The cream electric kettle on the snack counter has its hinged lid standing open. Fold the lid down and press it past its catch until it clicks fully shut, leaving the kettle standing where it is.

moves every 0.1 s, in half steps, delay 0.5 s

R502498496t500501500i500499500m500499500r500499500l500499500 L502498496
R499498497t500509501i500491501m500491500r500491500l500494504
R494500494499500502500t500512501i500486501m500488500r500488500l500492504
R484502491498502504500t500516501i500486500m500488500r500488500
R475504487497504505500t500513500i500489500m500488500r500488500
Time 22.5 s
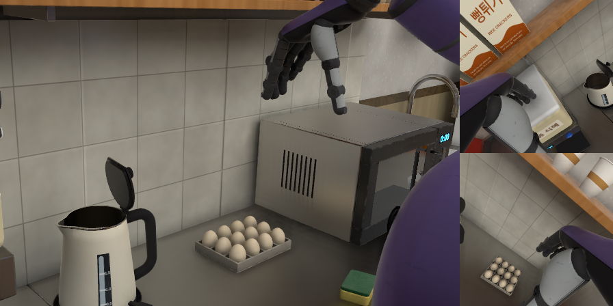C517 R543555550500600500429500571168t526482716i537682718m507683719r478684713l451681680e668549512 L416538410500600500571500429168t526519716i537318718m507317719r478316713l451319680e399509278

R467506482494504506500t500513500i500488500m500488500r500488500l500499501
R457508479493506508500t500513500i500487500m500488500r500488500l500498501
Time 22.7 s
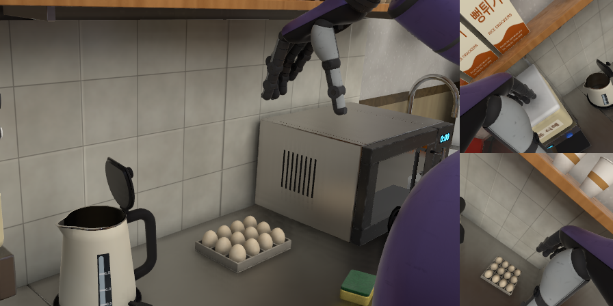C517 R543555550500600500429500571168t526483716i537681719m507683719r478683713l451679681e668549512 L416538410500600500571500429168t526519716i537318718m507317719r478316713l451319680e399509278

R450510475493506510500t500514500i500488500m500488500r500488500l500496502
R444510472492506511500t500512500i500488500m500488500r500488500l501493503
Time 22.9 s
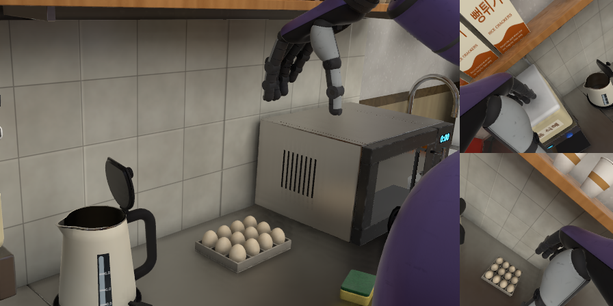C517 R542555549500600499430500571153t526492717i537670720m507673719r478674713l451674683e667550512 L416538410500600500571500429168t526519716i537318718m507317719r478316713l451319680e399509278

R441512470492508511500t500510500i500488500m500488500r500488500l500496502
R438512471491508513500t500509500i500488500m500488500r500488500l500495502
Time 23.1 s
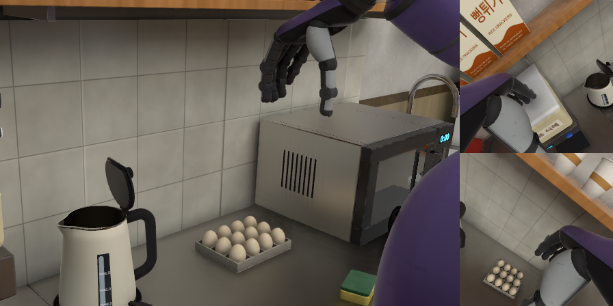C517 R538556548498600498431500572137t526501718i537663719m507666719r478666713l451672684e666550512 L416538410500600500571500429168t526519716i537318718m507317719r478316713l451319680e399509278

R436514470492508514500t500509500i500488500m500488500r500488500l500493503e448520504
R437514469492508514500t500509500i500488500m500488500r500488500l500492503e451518503
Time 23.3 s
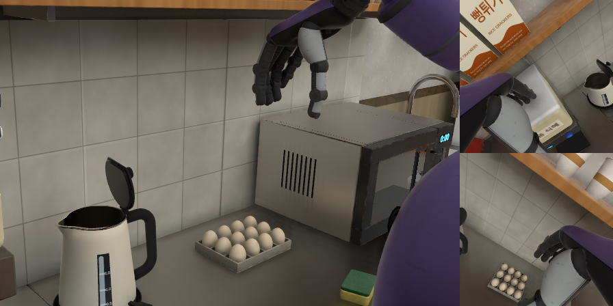C517 R532557546494600495433500574121t526509718i537654719m507658719r478659713l451671685e663551512 L416538410500600500571500429168t526519716i537318718m507317719r478316713l451319680e399509278

R440514468492508514500t500508500i500488500m500488500r500488500l500490503
R440516468492508514500t500508500i500488500m500488500r500488500l500485501
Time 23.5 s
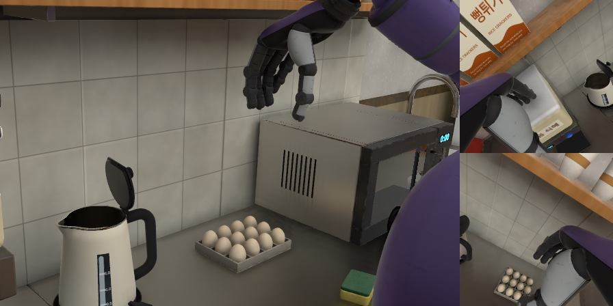C517 R526559542490599491435500576106t526517718i537647719m507650719r478651713l452667687e659553513 L416538410500600500571500429168t526519716i537318718m507317719r478316713l451319680e399509278

R439516469491508513500t500508500i500489500m500488500r500488500l500487500
R437518469491508513500t500509500i500495500m500490500r500495500l500490499
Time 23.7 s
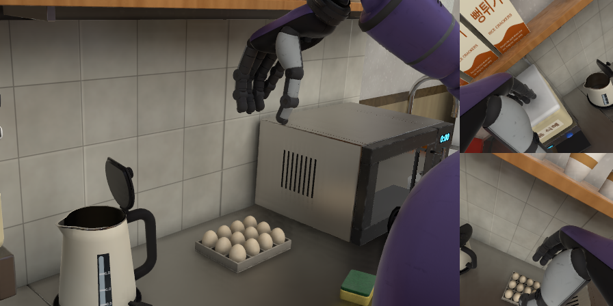C517 R518560539486598488437500578092t526522718i537639719m507643719r478643713l451664688e655555513 L416538409500600500571500429168t526519716i537318718m507317719r478316713l451319680e399509278

R437518469492508514500t500509500i500497500m500495500r500495500l500488500
R438520467492508514500t500503500m500499500r500497500l500486500
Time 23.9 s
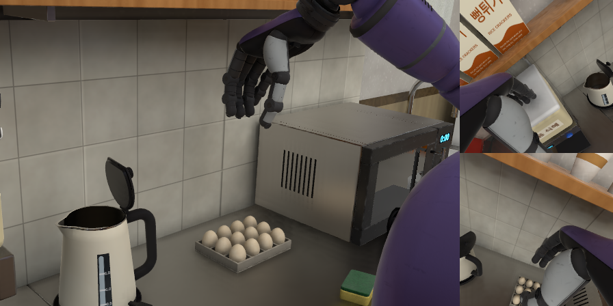C517 R511562536481597485440500580079t526528718i537631719m507635719r478635713l452659690e651556514 L416538410500600500571500429168t526519716i537318718m507317719r478316713l451319680e399509278

R440520468491508513500t500505499i500495499m500497499l500483500
R440520468490508515500t500502500i500499500m500499500l500498500
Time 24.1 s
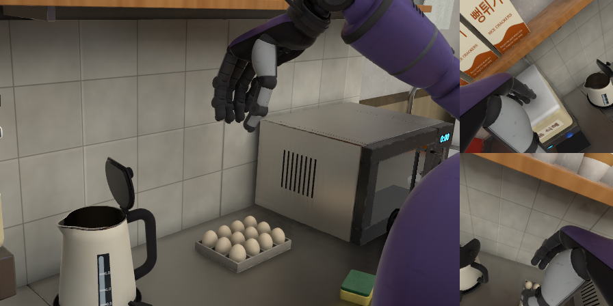C517 R503564532476596483443500582067t526533718i537624719m507627719r478628713l452648691e647558514 L416538409500600500571500429168t526519716i537318718m507317719r478316713l451319680e399509278

R440522468492508514500t500503500m500499500l500495500e456532492
R443524467492508514500t500501500i500501500l500496500
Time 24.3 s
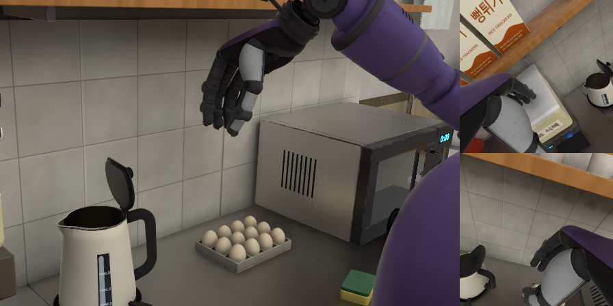C517 R496566529471594480445501584056t526538718i537620719m507621719r478623713l452642691e643561514 L416538410500600500571500429168t526519716i537318718m507317719r478316713l451319680e399509278

R447524467492508514500t501512498i500494499m500496499l500494500
R449526468491508513500t500499500i500501500m499500500
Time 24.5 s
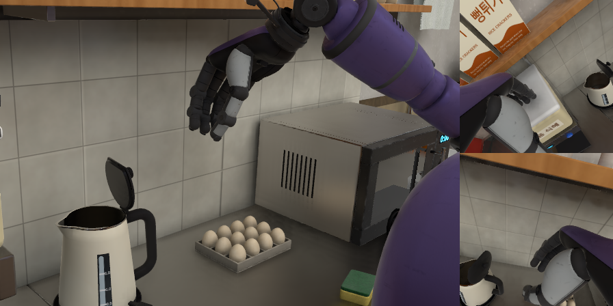C517 R488569526467592478448502585053t526541718i537619719m507620719r478621713l452632691e639564513 L416538410500600500571500429168t526519716i537318718m507317719r478316713l451319680e399509278

R454524471492508511500t500505499i500498499m500498499
R461524475494506511500t499495502i500504501m500502501
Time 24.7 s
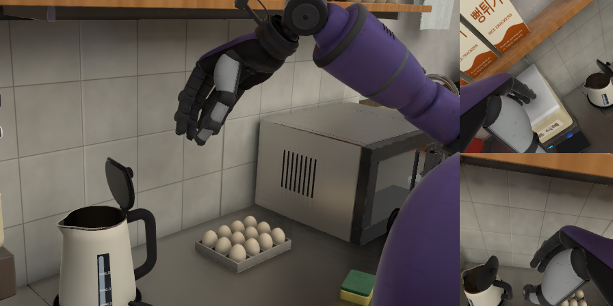C517 R481571522462589475451503587049t526543717i537617719m507619719r478620713l452629691e635567513 L416538410500600500571500429168t526519716i537318718m507317719r478316713l451319680e399509278

R469520477495506509500t500498501
R476520480496504507500
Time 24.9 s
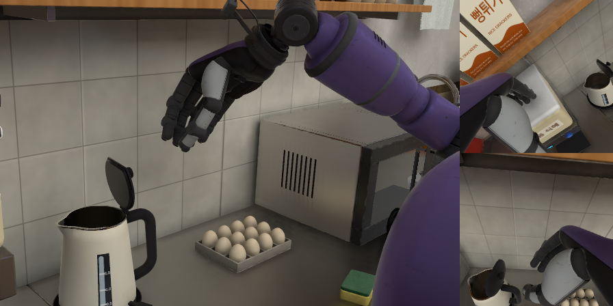C517 R474574519457586473453504588048t527544717i537618719m507619719r478620713l452624691e631569512 L416538409500600500571500429168t526519716i537318718m507317719r478316713l451319680e399509278

R484514487497504505500t500499500
R493510492498502504500
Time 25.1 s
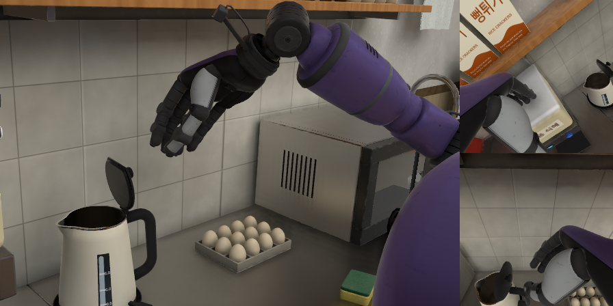C517 R468577515452583471455505589042t527548717i537616719m507617719r478620713l452623691e628573511 L416538410500600500571500429168t526519716i537318718m507317719r478316713l451319680e399509278

R497504494
R500498496499500502500
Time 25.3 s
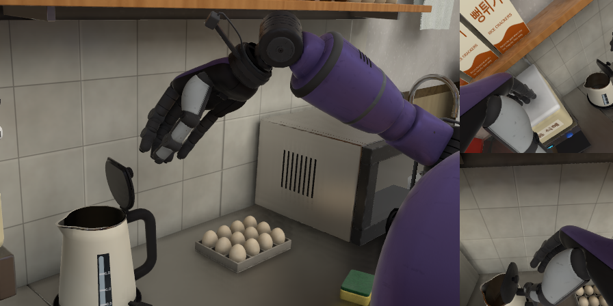C517 R464579513449581471457506590044t527547717i537617719m507618719r478620713l452623691e626576510 L416538410500600500571500429168t526519716i537318718m507317719r478316713l451319680e399509278

hold
hold
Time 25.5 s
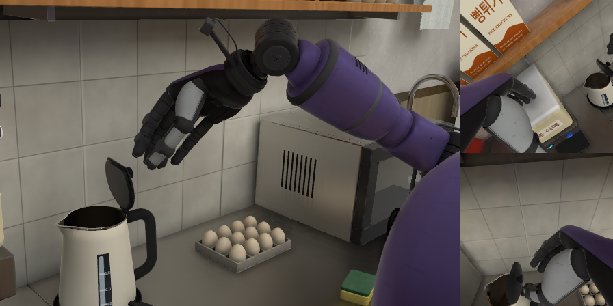C517 R461581511447580471459506591047t526545718i537618720m507619720r478620713l452623691e624579509 L416538409500600500571500429168t526519716i537318718m507317719r478316713l451319680e399509278

hold
hold
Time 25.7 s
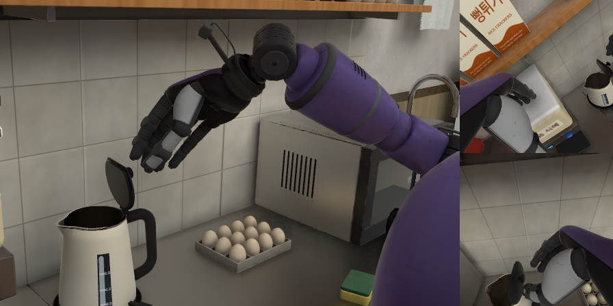C517 R460583510446579470459506591047t526545718i537618720m507619720r478620713l452623691e624580509 L416538410500600500571500429168t526519716i537318718m507317719r478316713l451319680e399509278

hold
R504496497
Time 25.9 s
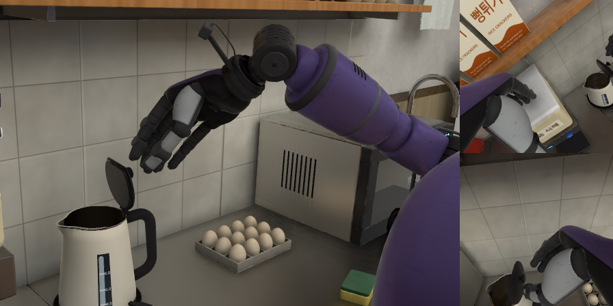C517 R460582510446578470459506591047t526545718i537618720m507619720r478620713l452623691e624581509 L416538410500600500571500429168t526519716i537318718m507317719r478316713l451319680e399509278

hold
R502496496
R502496496
hold
R500498496t500501500i500499500m500499500r500497500l500497500
R493508492t500506499i500497499m500498499e480502496
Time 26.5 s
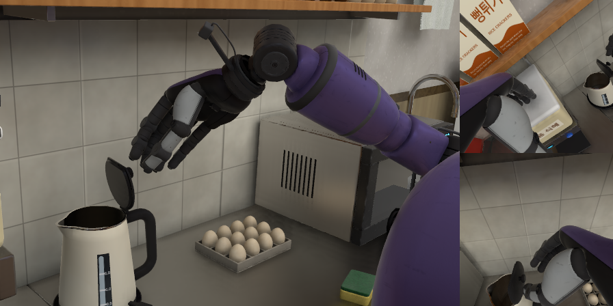C517 R460582510446578470459506591047t526545718i537618720m507619720r478620713l452623691e624581509 L416538410500600500571500429168t526519716i537318718m507317719r478316713l451319680e399509278

R485516485t500504500i500496500m500496500r500496500l500496500
R478520481t500507498i500496499m500498499
R480520482t501513497i500493498m500496499r500497500l500498500
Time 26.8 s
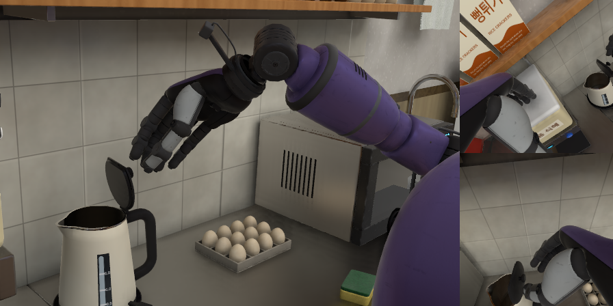C517 R460582510446578470459506591047t526545718i537618720m507619720r478620713l452623691e624581509 L416538410500600500571500429168t526519716i537318718m507317719r478316713l451319680e399509278

R487514486t500502500i500498500m500499500
R494506490t500507499i500496500m500497500
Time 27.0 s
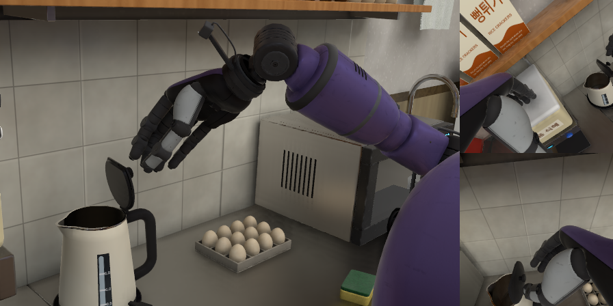C517 R460582510446578470459506591046t526545718i537618720m507618719r478619713l452622691e624581509 L416538410500600500571500429168t526519716i537318718m507317719r478316713l451319680e399509278

R498502495t499493502i500503501m500500501
hold
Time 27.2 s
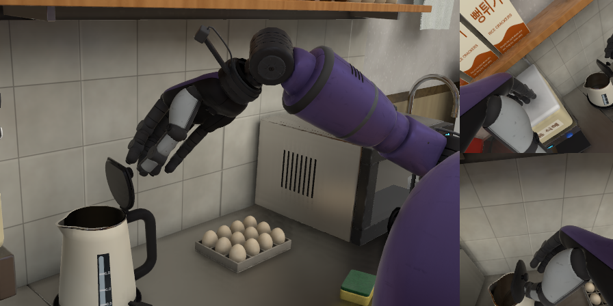C517 R458585508446578470459506591040t527549717i537615719m507616719r478617713l452620691e623581508 L416538410500600500571500429168t526519716i537318718m507317719r478316713l451319680e399509278

Ri500503501
Rt500502501i500496501m500495500r500495500l500495500
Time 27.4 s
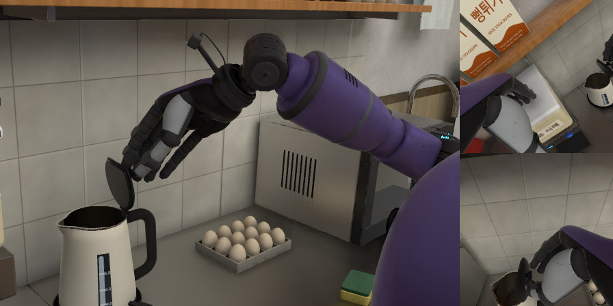C517 R455587506446579470459507591030t527557715i537611718m507614718r478615713l452619691e620582508 L416538410500600500571500429168t526519716i537318718m507317719r478316713l451319680e399509278

Rt500510500i500489500m500489500r500489500l500488500
R500496496t501504499i500498499m500498499r500494500l500494500
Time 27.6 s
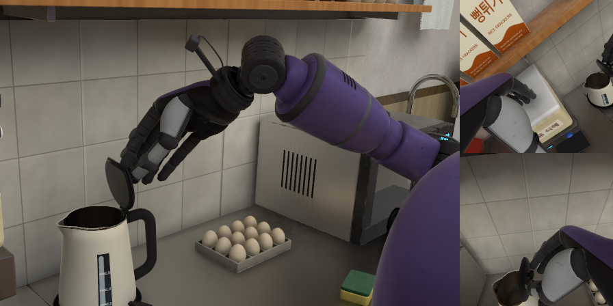C517 R455588506446578470459506591029t527557716i536611719m507613719r478614713l452619691e620583507 L416538410500600500571500429168t526519716i537318718m507317719r478316713l451319680e399509278

Rt501514496i500493497m500496498r500494500l500494500
Rt502522493i500489496m500495498r500497500l500497500
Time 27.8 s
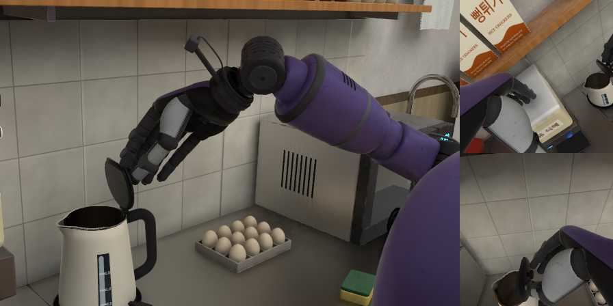C517 R454588506446578470459506591035t526552717i537613719m507613719r478614713l452619691e619583507 L416538410500600500571500429168t526519716i537318718m507317719r478316713l451319680e399509278

Rt502524493i499487497m500493498r500498500l500497500
R503498499t502519494r500499500
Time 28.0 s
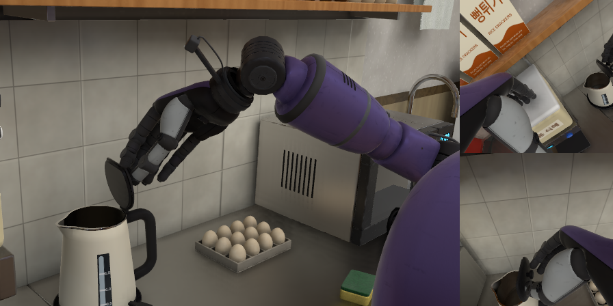C517 R454588506446578470459506591032t526553718i537611720m507611719r478612713l452616691e620583507 L416538410500600500571500429168t526519716i537318718m507317719r478316713l451319680e399509278

Rt502520493i499486496m500498499
Rt503521493i499484495
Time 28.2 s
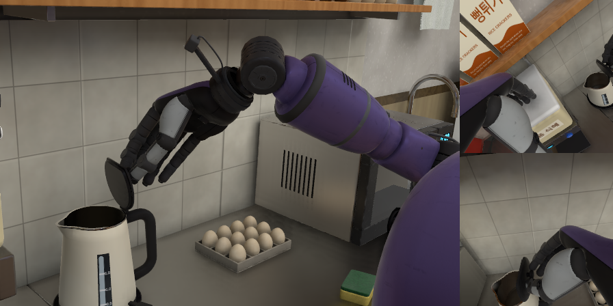C517 R454588506446578470459506591023t526558717i537608719m507607719r478606713l452610691e619583507 L416538410500600500571500429168t526519716i537318718m507317719r478316713l451319680e399509278

Rt503522493i500483495m500497500r500498500l500498500
hold
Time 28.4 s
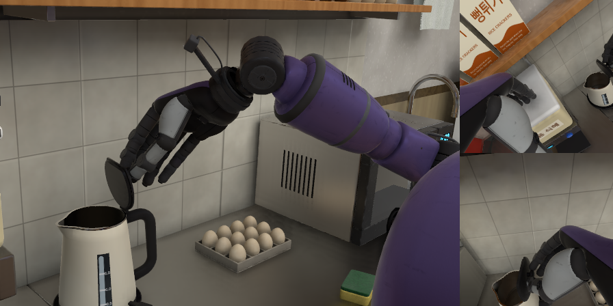C517 R454588505446578470459506591014t527564715i537606718m507603717r478603713l452607691e619583507 L416538410500600500571500429168t526519716i537318718m507317719r478316713l451319680e399509278

R499498497501500498500t503522492i499482494r500498500l500498500
R496498495503500495500t503521493m500498500r500498500l500498500
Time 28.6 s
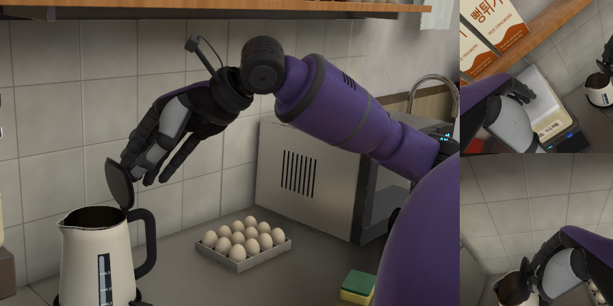C517 R454588506445578470459506591012t526565715i536607719m507601716r478603713l452607691e619583507 L416538409500600500571500429168t526519716i537318718m507317719r478316713l451319680e399509278

R488496489507500492500t502518494i499483495m500499500
R476494480509500487500t503516495i499485496
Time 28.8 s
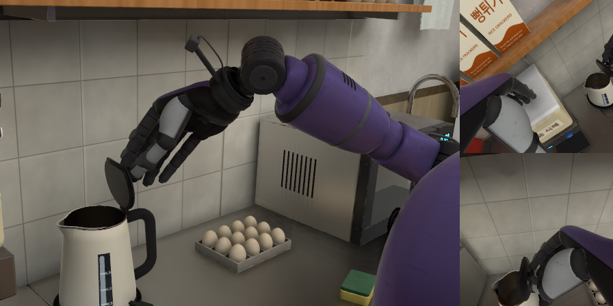C517 R454588506445578470459506591011t526566715i536607719m507600716r478603713l452607691e619583507 L416538409500600500571500429168t526519716i537318718m507317719r478316713l451319680e399509278

R469496474513500480500t503514495i499486496m500501500
R463500468518500475500t502512497i499487497m500502501
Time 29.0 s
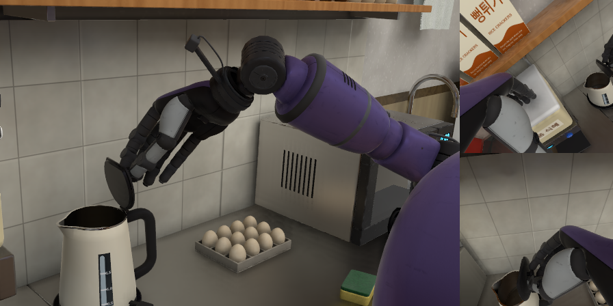C517 R454588506445578470459506591010t527566716i537607719m507598716r478602713l452605691e619583507 L416538409500600500571500429168t526519716i537318718m507317719r478316713l451319680e399509278

R457506466520500475500t502510497i499489497
R457514466520500475500t502509498m500502501e401456469
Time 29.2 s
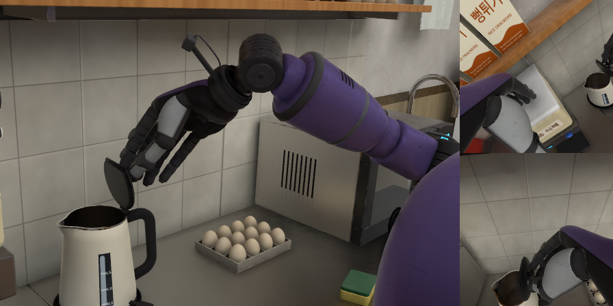C517 R454587505447580471460506591010t526566716i537607719m507597716r478601713l452604691e618582507 L416538410500600500571500429168t526519716i537318718m507317719r478316713l451319680e399509278

R461520467520500475500t502508498i499491497m500502501e405458465
R466522470520500475500t502506499i500492498m500502501e410466461
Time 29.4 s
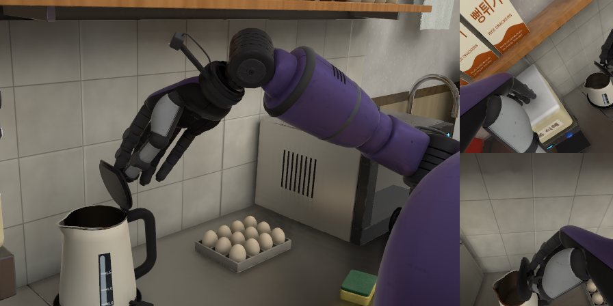C517 R451587503452584474460505592010t526566716i537607720m507597716r478600713l452603691e613580507 L416538410500600500571500429168t526519716i537318718m507317719r478316713l451319680e399509278

R471526473520502479500t502505499i500493498e417476460
R476526478518502483500t501504499m500501500
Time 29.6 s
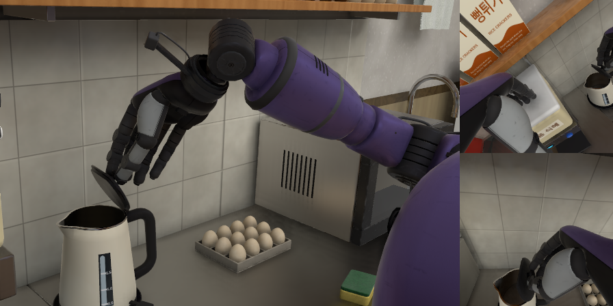C517 R448588501460589480460503592011t526565716i537606720m507598717r478600713l452603691e604574505 L416538409500600500571500429168t526519716i537318718m507317719r478316713l451319680e399509278

R480524482517500484500t501503499i499494498m500502500
R487520486514500487500t501502499i499495498
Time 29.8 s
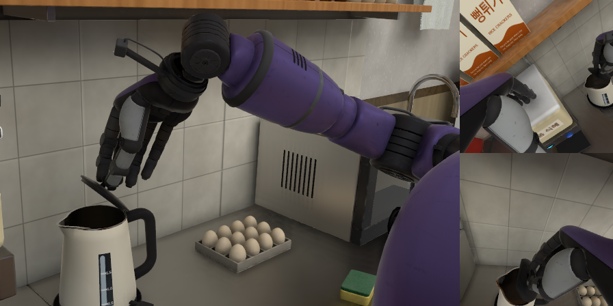C517 R443590498469594486460500592012t526565716i537606720m507599717r478600713l452603691e593569502 L416538409500600500571500429168t526519716i537318718m507317719r478316713l451319680e399509278

R492518489510500490500
R496514491507498495500t501504499
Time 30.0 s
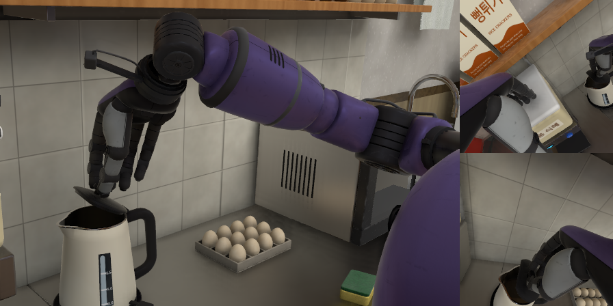C517 R440593495479598493460498592013t526564717i537606720m507600718r478600713l452603691e584564499 L416538409500600500571500429168t526519716i537318718m507317719r478316713l451319680e399509278

R498510495505498498500t501508498i499493498m500499500
R502506496503500499500t502512496i499491497m500498499
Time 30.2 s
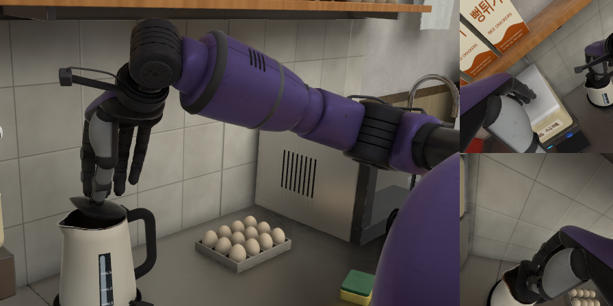C517 R438596493486599500461495592013t527564717i537605720m507601718r478600713l452603691e577561495 L416538409500600500571500429168t526519716i537318718m507317719r478316713l451319680e399509278

Rt502513496
R501506498i500490497m500498499
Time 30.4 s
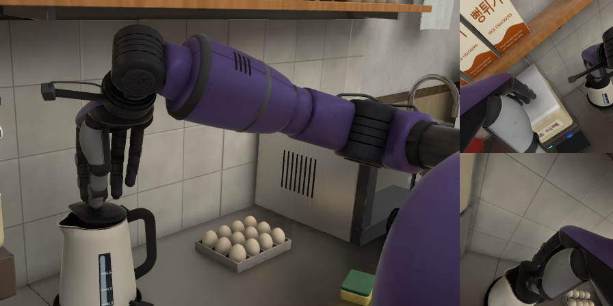C517 R437598493492600504461493592014t527563717i537605719m507602718r478600713l452603691e572559492 L416538409500600500571500429168t526519716i537318718m507317719r478316713l451319680e400509278

hold
R503504499t502513496i500489497
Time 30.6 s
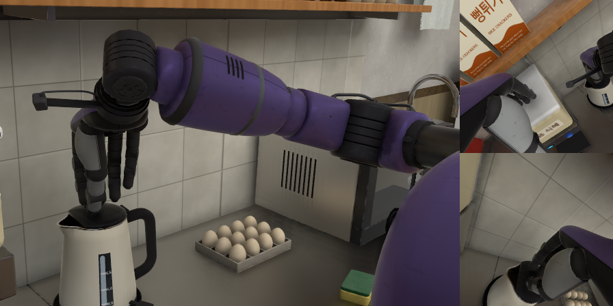C517 R436600492494600507460491591014t527563717i537605719m507602718r478600713l452603691e569559490 L416538409500600500571500429168t526519716i537318718m507317719r478316713l451319680e399509278

hold
Rt501509498i499493498
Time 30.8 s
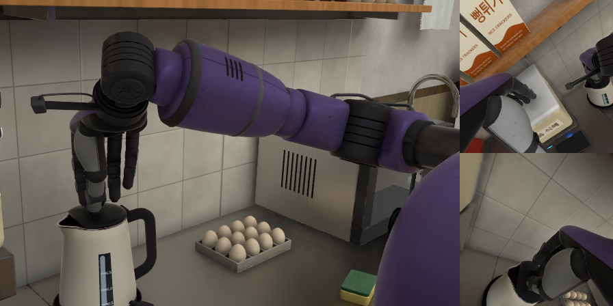C517 R436600492495600508460491591013t527564716i536605719m507601718r478600713l452603691e569559490 L416538409500600500571500429168t526519716i537318718m507317719r478316713l451319680e399509278

R501502498t500502499i500498499
R501498498t500499500i500501500m500501500r500501500l500501500
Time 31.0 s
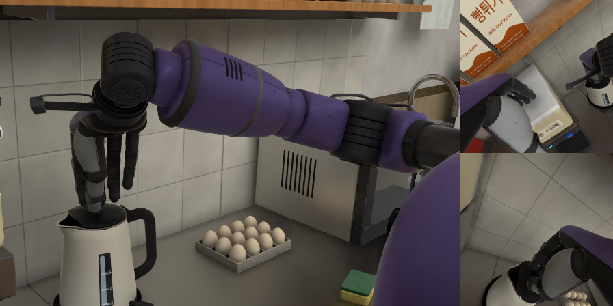C517 R436600492495600508460491591012t526565716i537605719m507600717r478600713l452603691e569559490 L416538409500600500571500429168t526519716i537318718m507317719r478316713l451319680e399509278

R503494499t500498500i500502500m500503500r500503500l500503500
R503486499t500501500i500501500m500501500r500501500l500501500
R504474497t500499500i500501500m500502500r500502500l500502500
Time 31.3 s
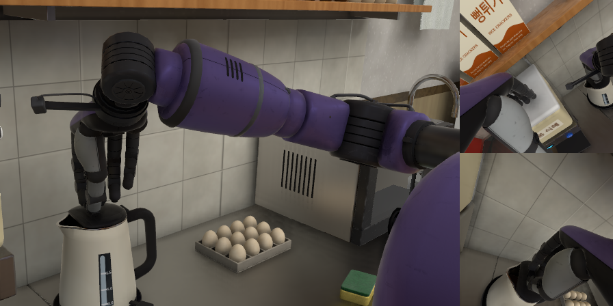C517 R436600492494600508460491591012t527564716i537605719m507600717r478600713l452603691e569559490 L416538409500600500571500429168t526519716i537318718m507317719r478316713l451319680e399509278

R507462492t500495500i500504500m500505500r500505500l500505500
R516454483t500484500i500513500m500515501r500513499l501513500e493478496
R528448477t500493501i500505500m500507502r500509500l500509500
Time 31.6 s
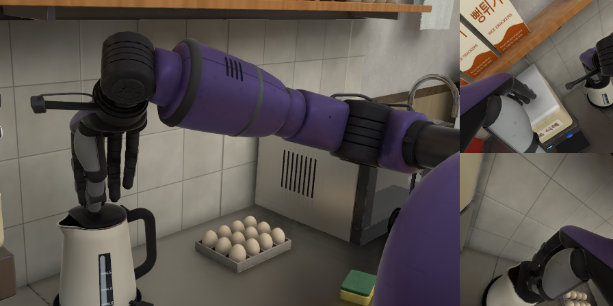C517 R436600492495600508460491591013t526563716i537606719m507600717r478600713l452604691e569559490 L416538409500600500571500429168t526519716i537318718m507317719r478316713l451319680e399509278

R546448466t500488501i500509500m500511502r500513500l500513500
R560454455t500494501r500507501l499507500e513484509
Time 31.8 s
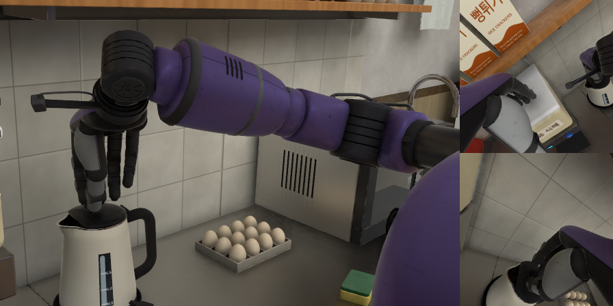C517 R436599492495600507460491591016t526562717i537607719m507602717r478602713l452605691e569558490 L416538410500600500571500429168t526519716i537318718m507317719r478316713l451319680e399509278

R571460448t500486500i500513500m500514500r500514500l500514500e525456518
R579468442t500497500i500503500m500503500r500503500l500502500e536424522
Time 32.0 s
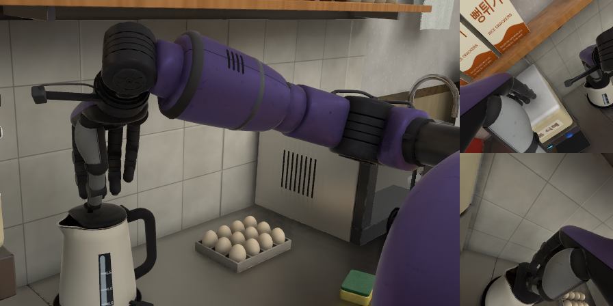C517 R437595492494600507460491591018t526561717i537608719m507603717r478603713l452607691e569557490 L416538410500600500571500429168t526519716i537318718m507317719r478316713l451319680e399509278

R579478442t500491500i500508500m500509500r500509500l500508500e536422517 Le499508515
R568482450t500489500i499509500m500510500r500510500l500510500e528428511 Le499508515
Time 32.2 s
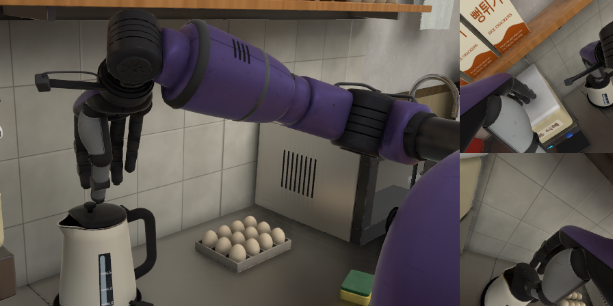C517 R439590490494599508460490591037t526551717i537616719m507613718r478612712l452616691e570554491 L416538410500600500571500429168t526519716i537318718m507317719r478316713l451319680e399509278

R551492464i500509500m500511500e519442503
R530494478e508456498
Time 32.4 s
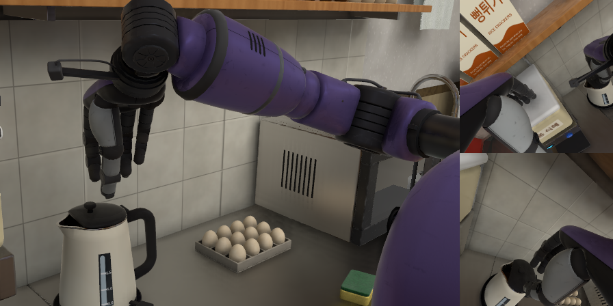C517 R446585485492599509460489591044t526547718i537619719m507617719r478618713l452622691e573552493 L416538410500600500571500429168t526519716i537318718m507317719r478316713l451319680e399509278

R516496488i500501500e499482497
R506498494e493498496
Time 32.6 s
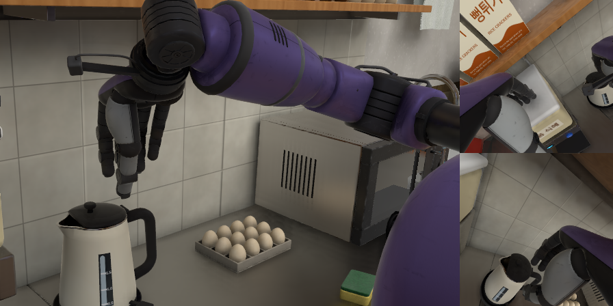C517 R454582479491599510460488591057t526541718i537625719m507623719r478625713l452628691e578544496 L416538409500600499571500429168t526519716i537318718m507317719r478316713l451319680e399509278

Re489504494
hold
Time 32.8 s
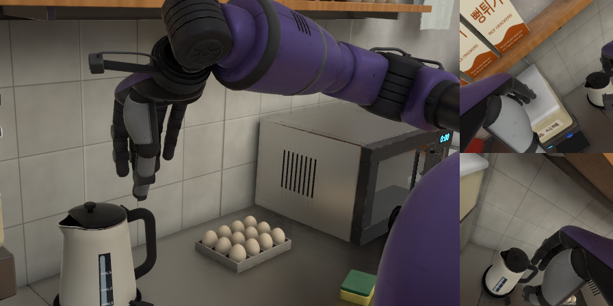C517 R462580473490599510460487591065t526537718i537629719m507628719r478629713l452632691e583535498 L416538409500600500571500429168t526519716i537318718m507317719r478316713l451319680e399509278

hold
hold
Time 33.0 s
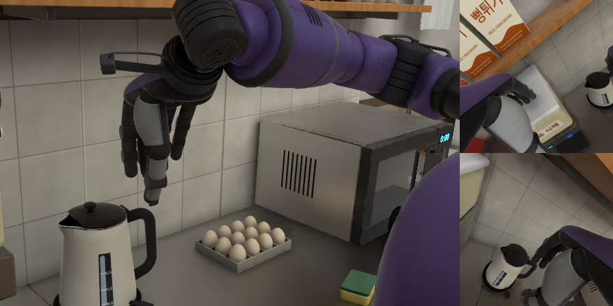C517 R465580471491599510460488591077t526531717i537633719m507633719r478634713l452638691e585530499 L416538410500600500571500429168t526519716i537318718m507317719r478316713l451319680e399509278

hold
R505500496
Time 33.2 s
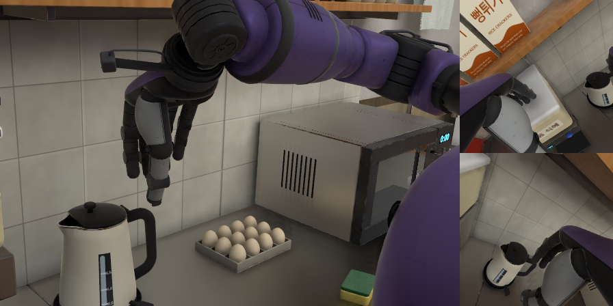C517 R466579470493599508460489591077t526530717i537634719m507634719r478634713l452638691e585528498 L416537410500600500571500429168t526519716i537318718m507317719r478316713l451319680e399509278

hold
hold
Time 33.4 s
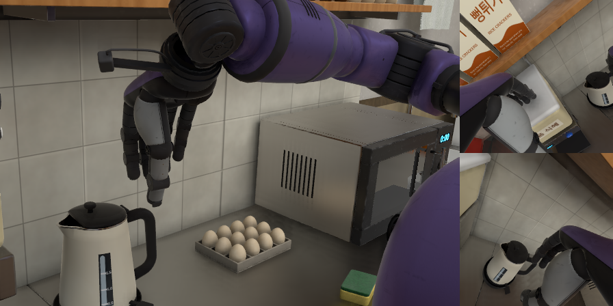C517 R466580470494600508460491591077t526530717i537634719m507634719r478634713l452638691e585528498 L416538409500600500571500429168t526519716i537318718m507317719r478316713l451319680e400510278

hold
hold
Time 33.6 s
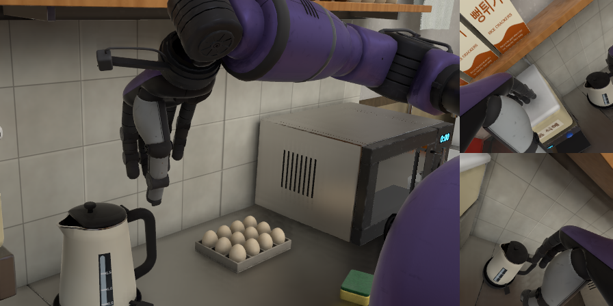C517 R466579470495600507460491591077t526530717i537634719m507634719r478634713l452638691e585528498 L416538409500600500571500429168t526519716i537318718m507317719r478316713l451319680e400510278

hold
hold
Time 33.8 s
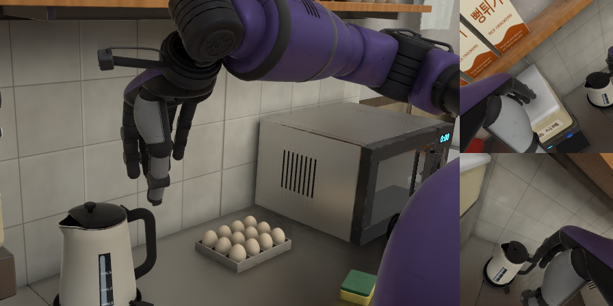C517 R466579470495600508460491591077t526530717i537634719m507634719r478634713l452638691e585528498 L416538409500600500571500429168t526519716i537318718m507317719r478316713l451319680e400510278

hold
hold
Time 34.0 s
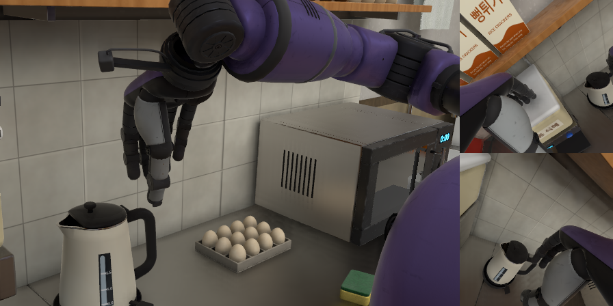C517 R466580470494600507460491591077t526530717i537634719m507634719r478634713l452638691e585528498 L416538410500600500571500429168t526519716i537318718m507317719r478316713l451319680e400510278

hold
hold
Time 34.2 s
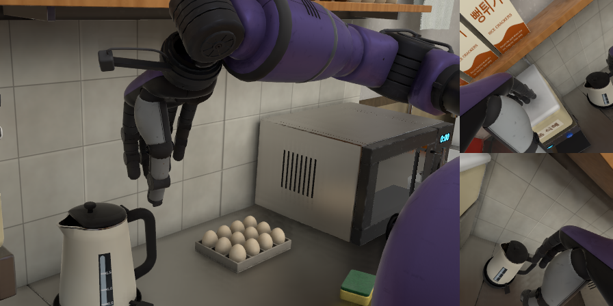C517 R466580470494600507460491591077t526530717i537634719m507634719r478634713l452638691e585528498 L416538409500600500571500429168t526519716i537318718m507317719r478316713l451319680e400510278

hold
hold
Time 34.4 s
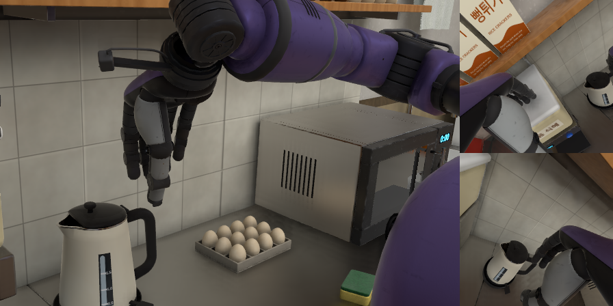C517 R466580470495600507460491591077t526530717i537634719m507634719r478634713l452638691e585528498 L416538410500600500571500429168t526519716i537318718m507317719r478316713l451319680e400510278

hold
hold
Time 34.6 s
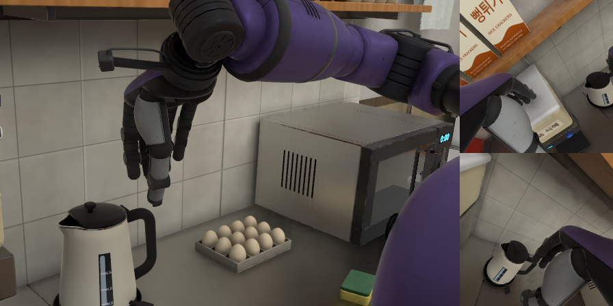C517 R466580470495600507460491591077t526530717i537634719m507634719r478634713l452638691e585528498 L416538409500600500571500429168t526519716i537318718m507317719r478316713l451319680e400510278

hold
hold
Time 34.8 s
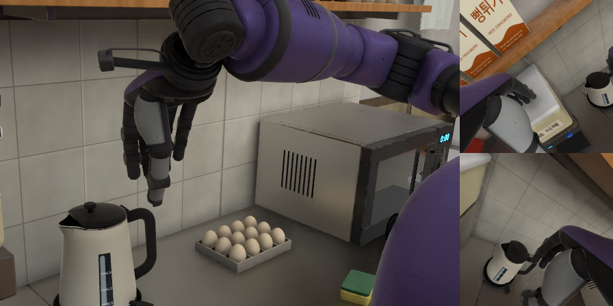C517 R466580470495600507460491591077t526530717i537634719m507634719r478634713l452638691e585528498 L416538410500600500571500429168t526519716i537318718m507317719r478316713l451319680e400510278

done
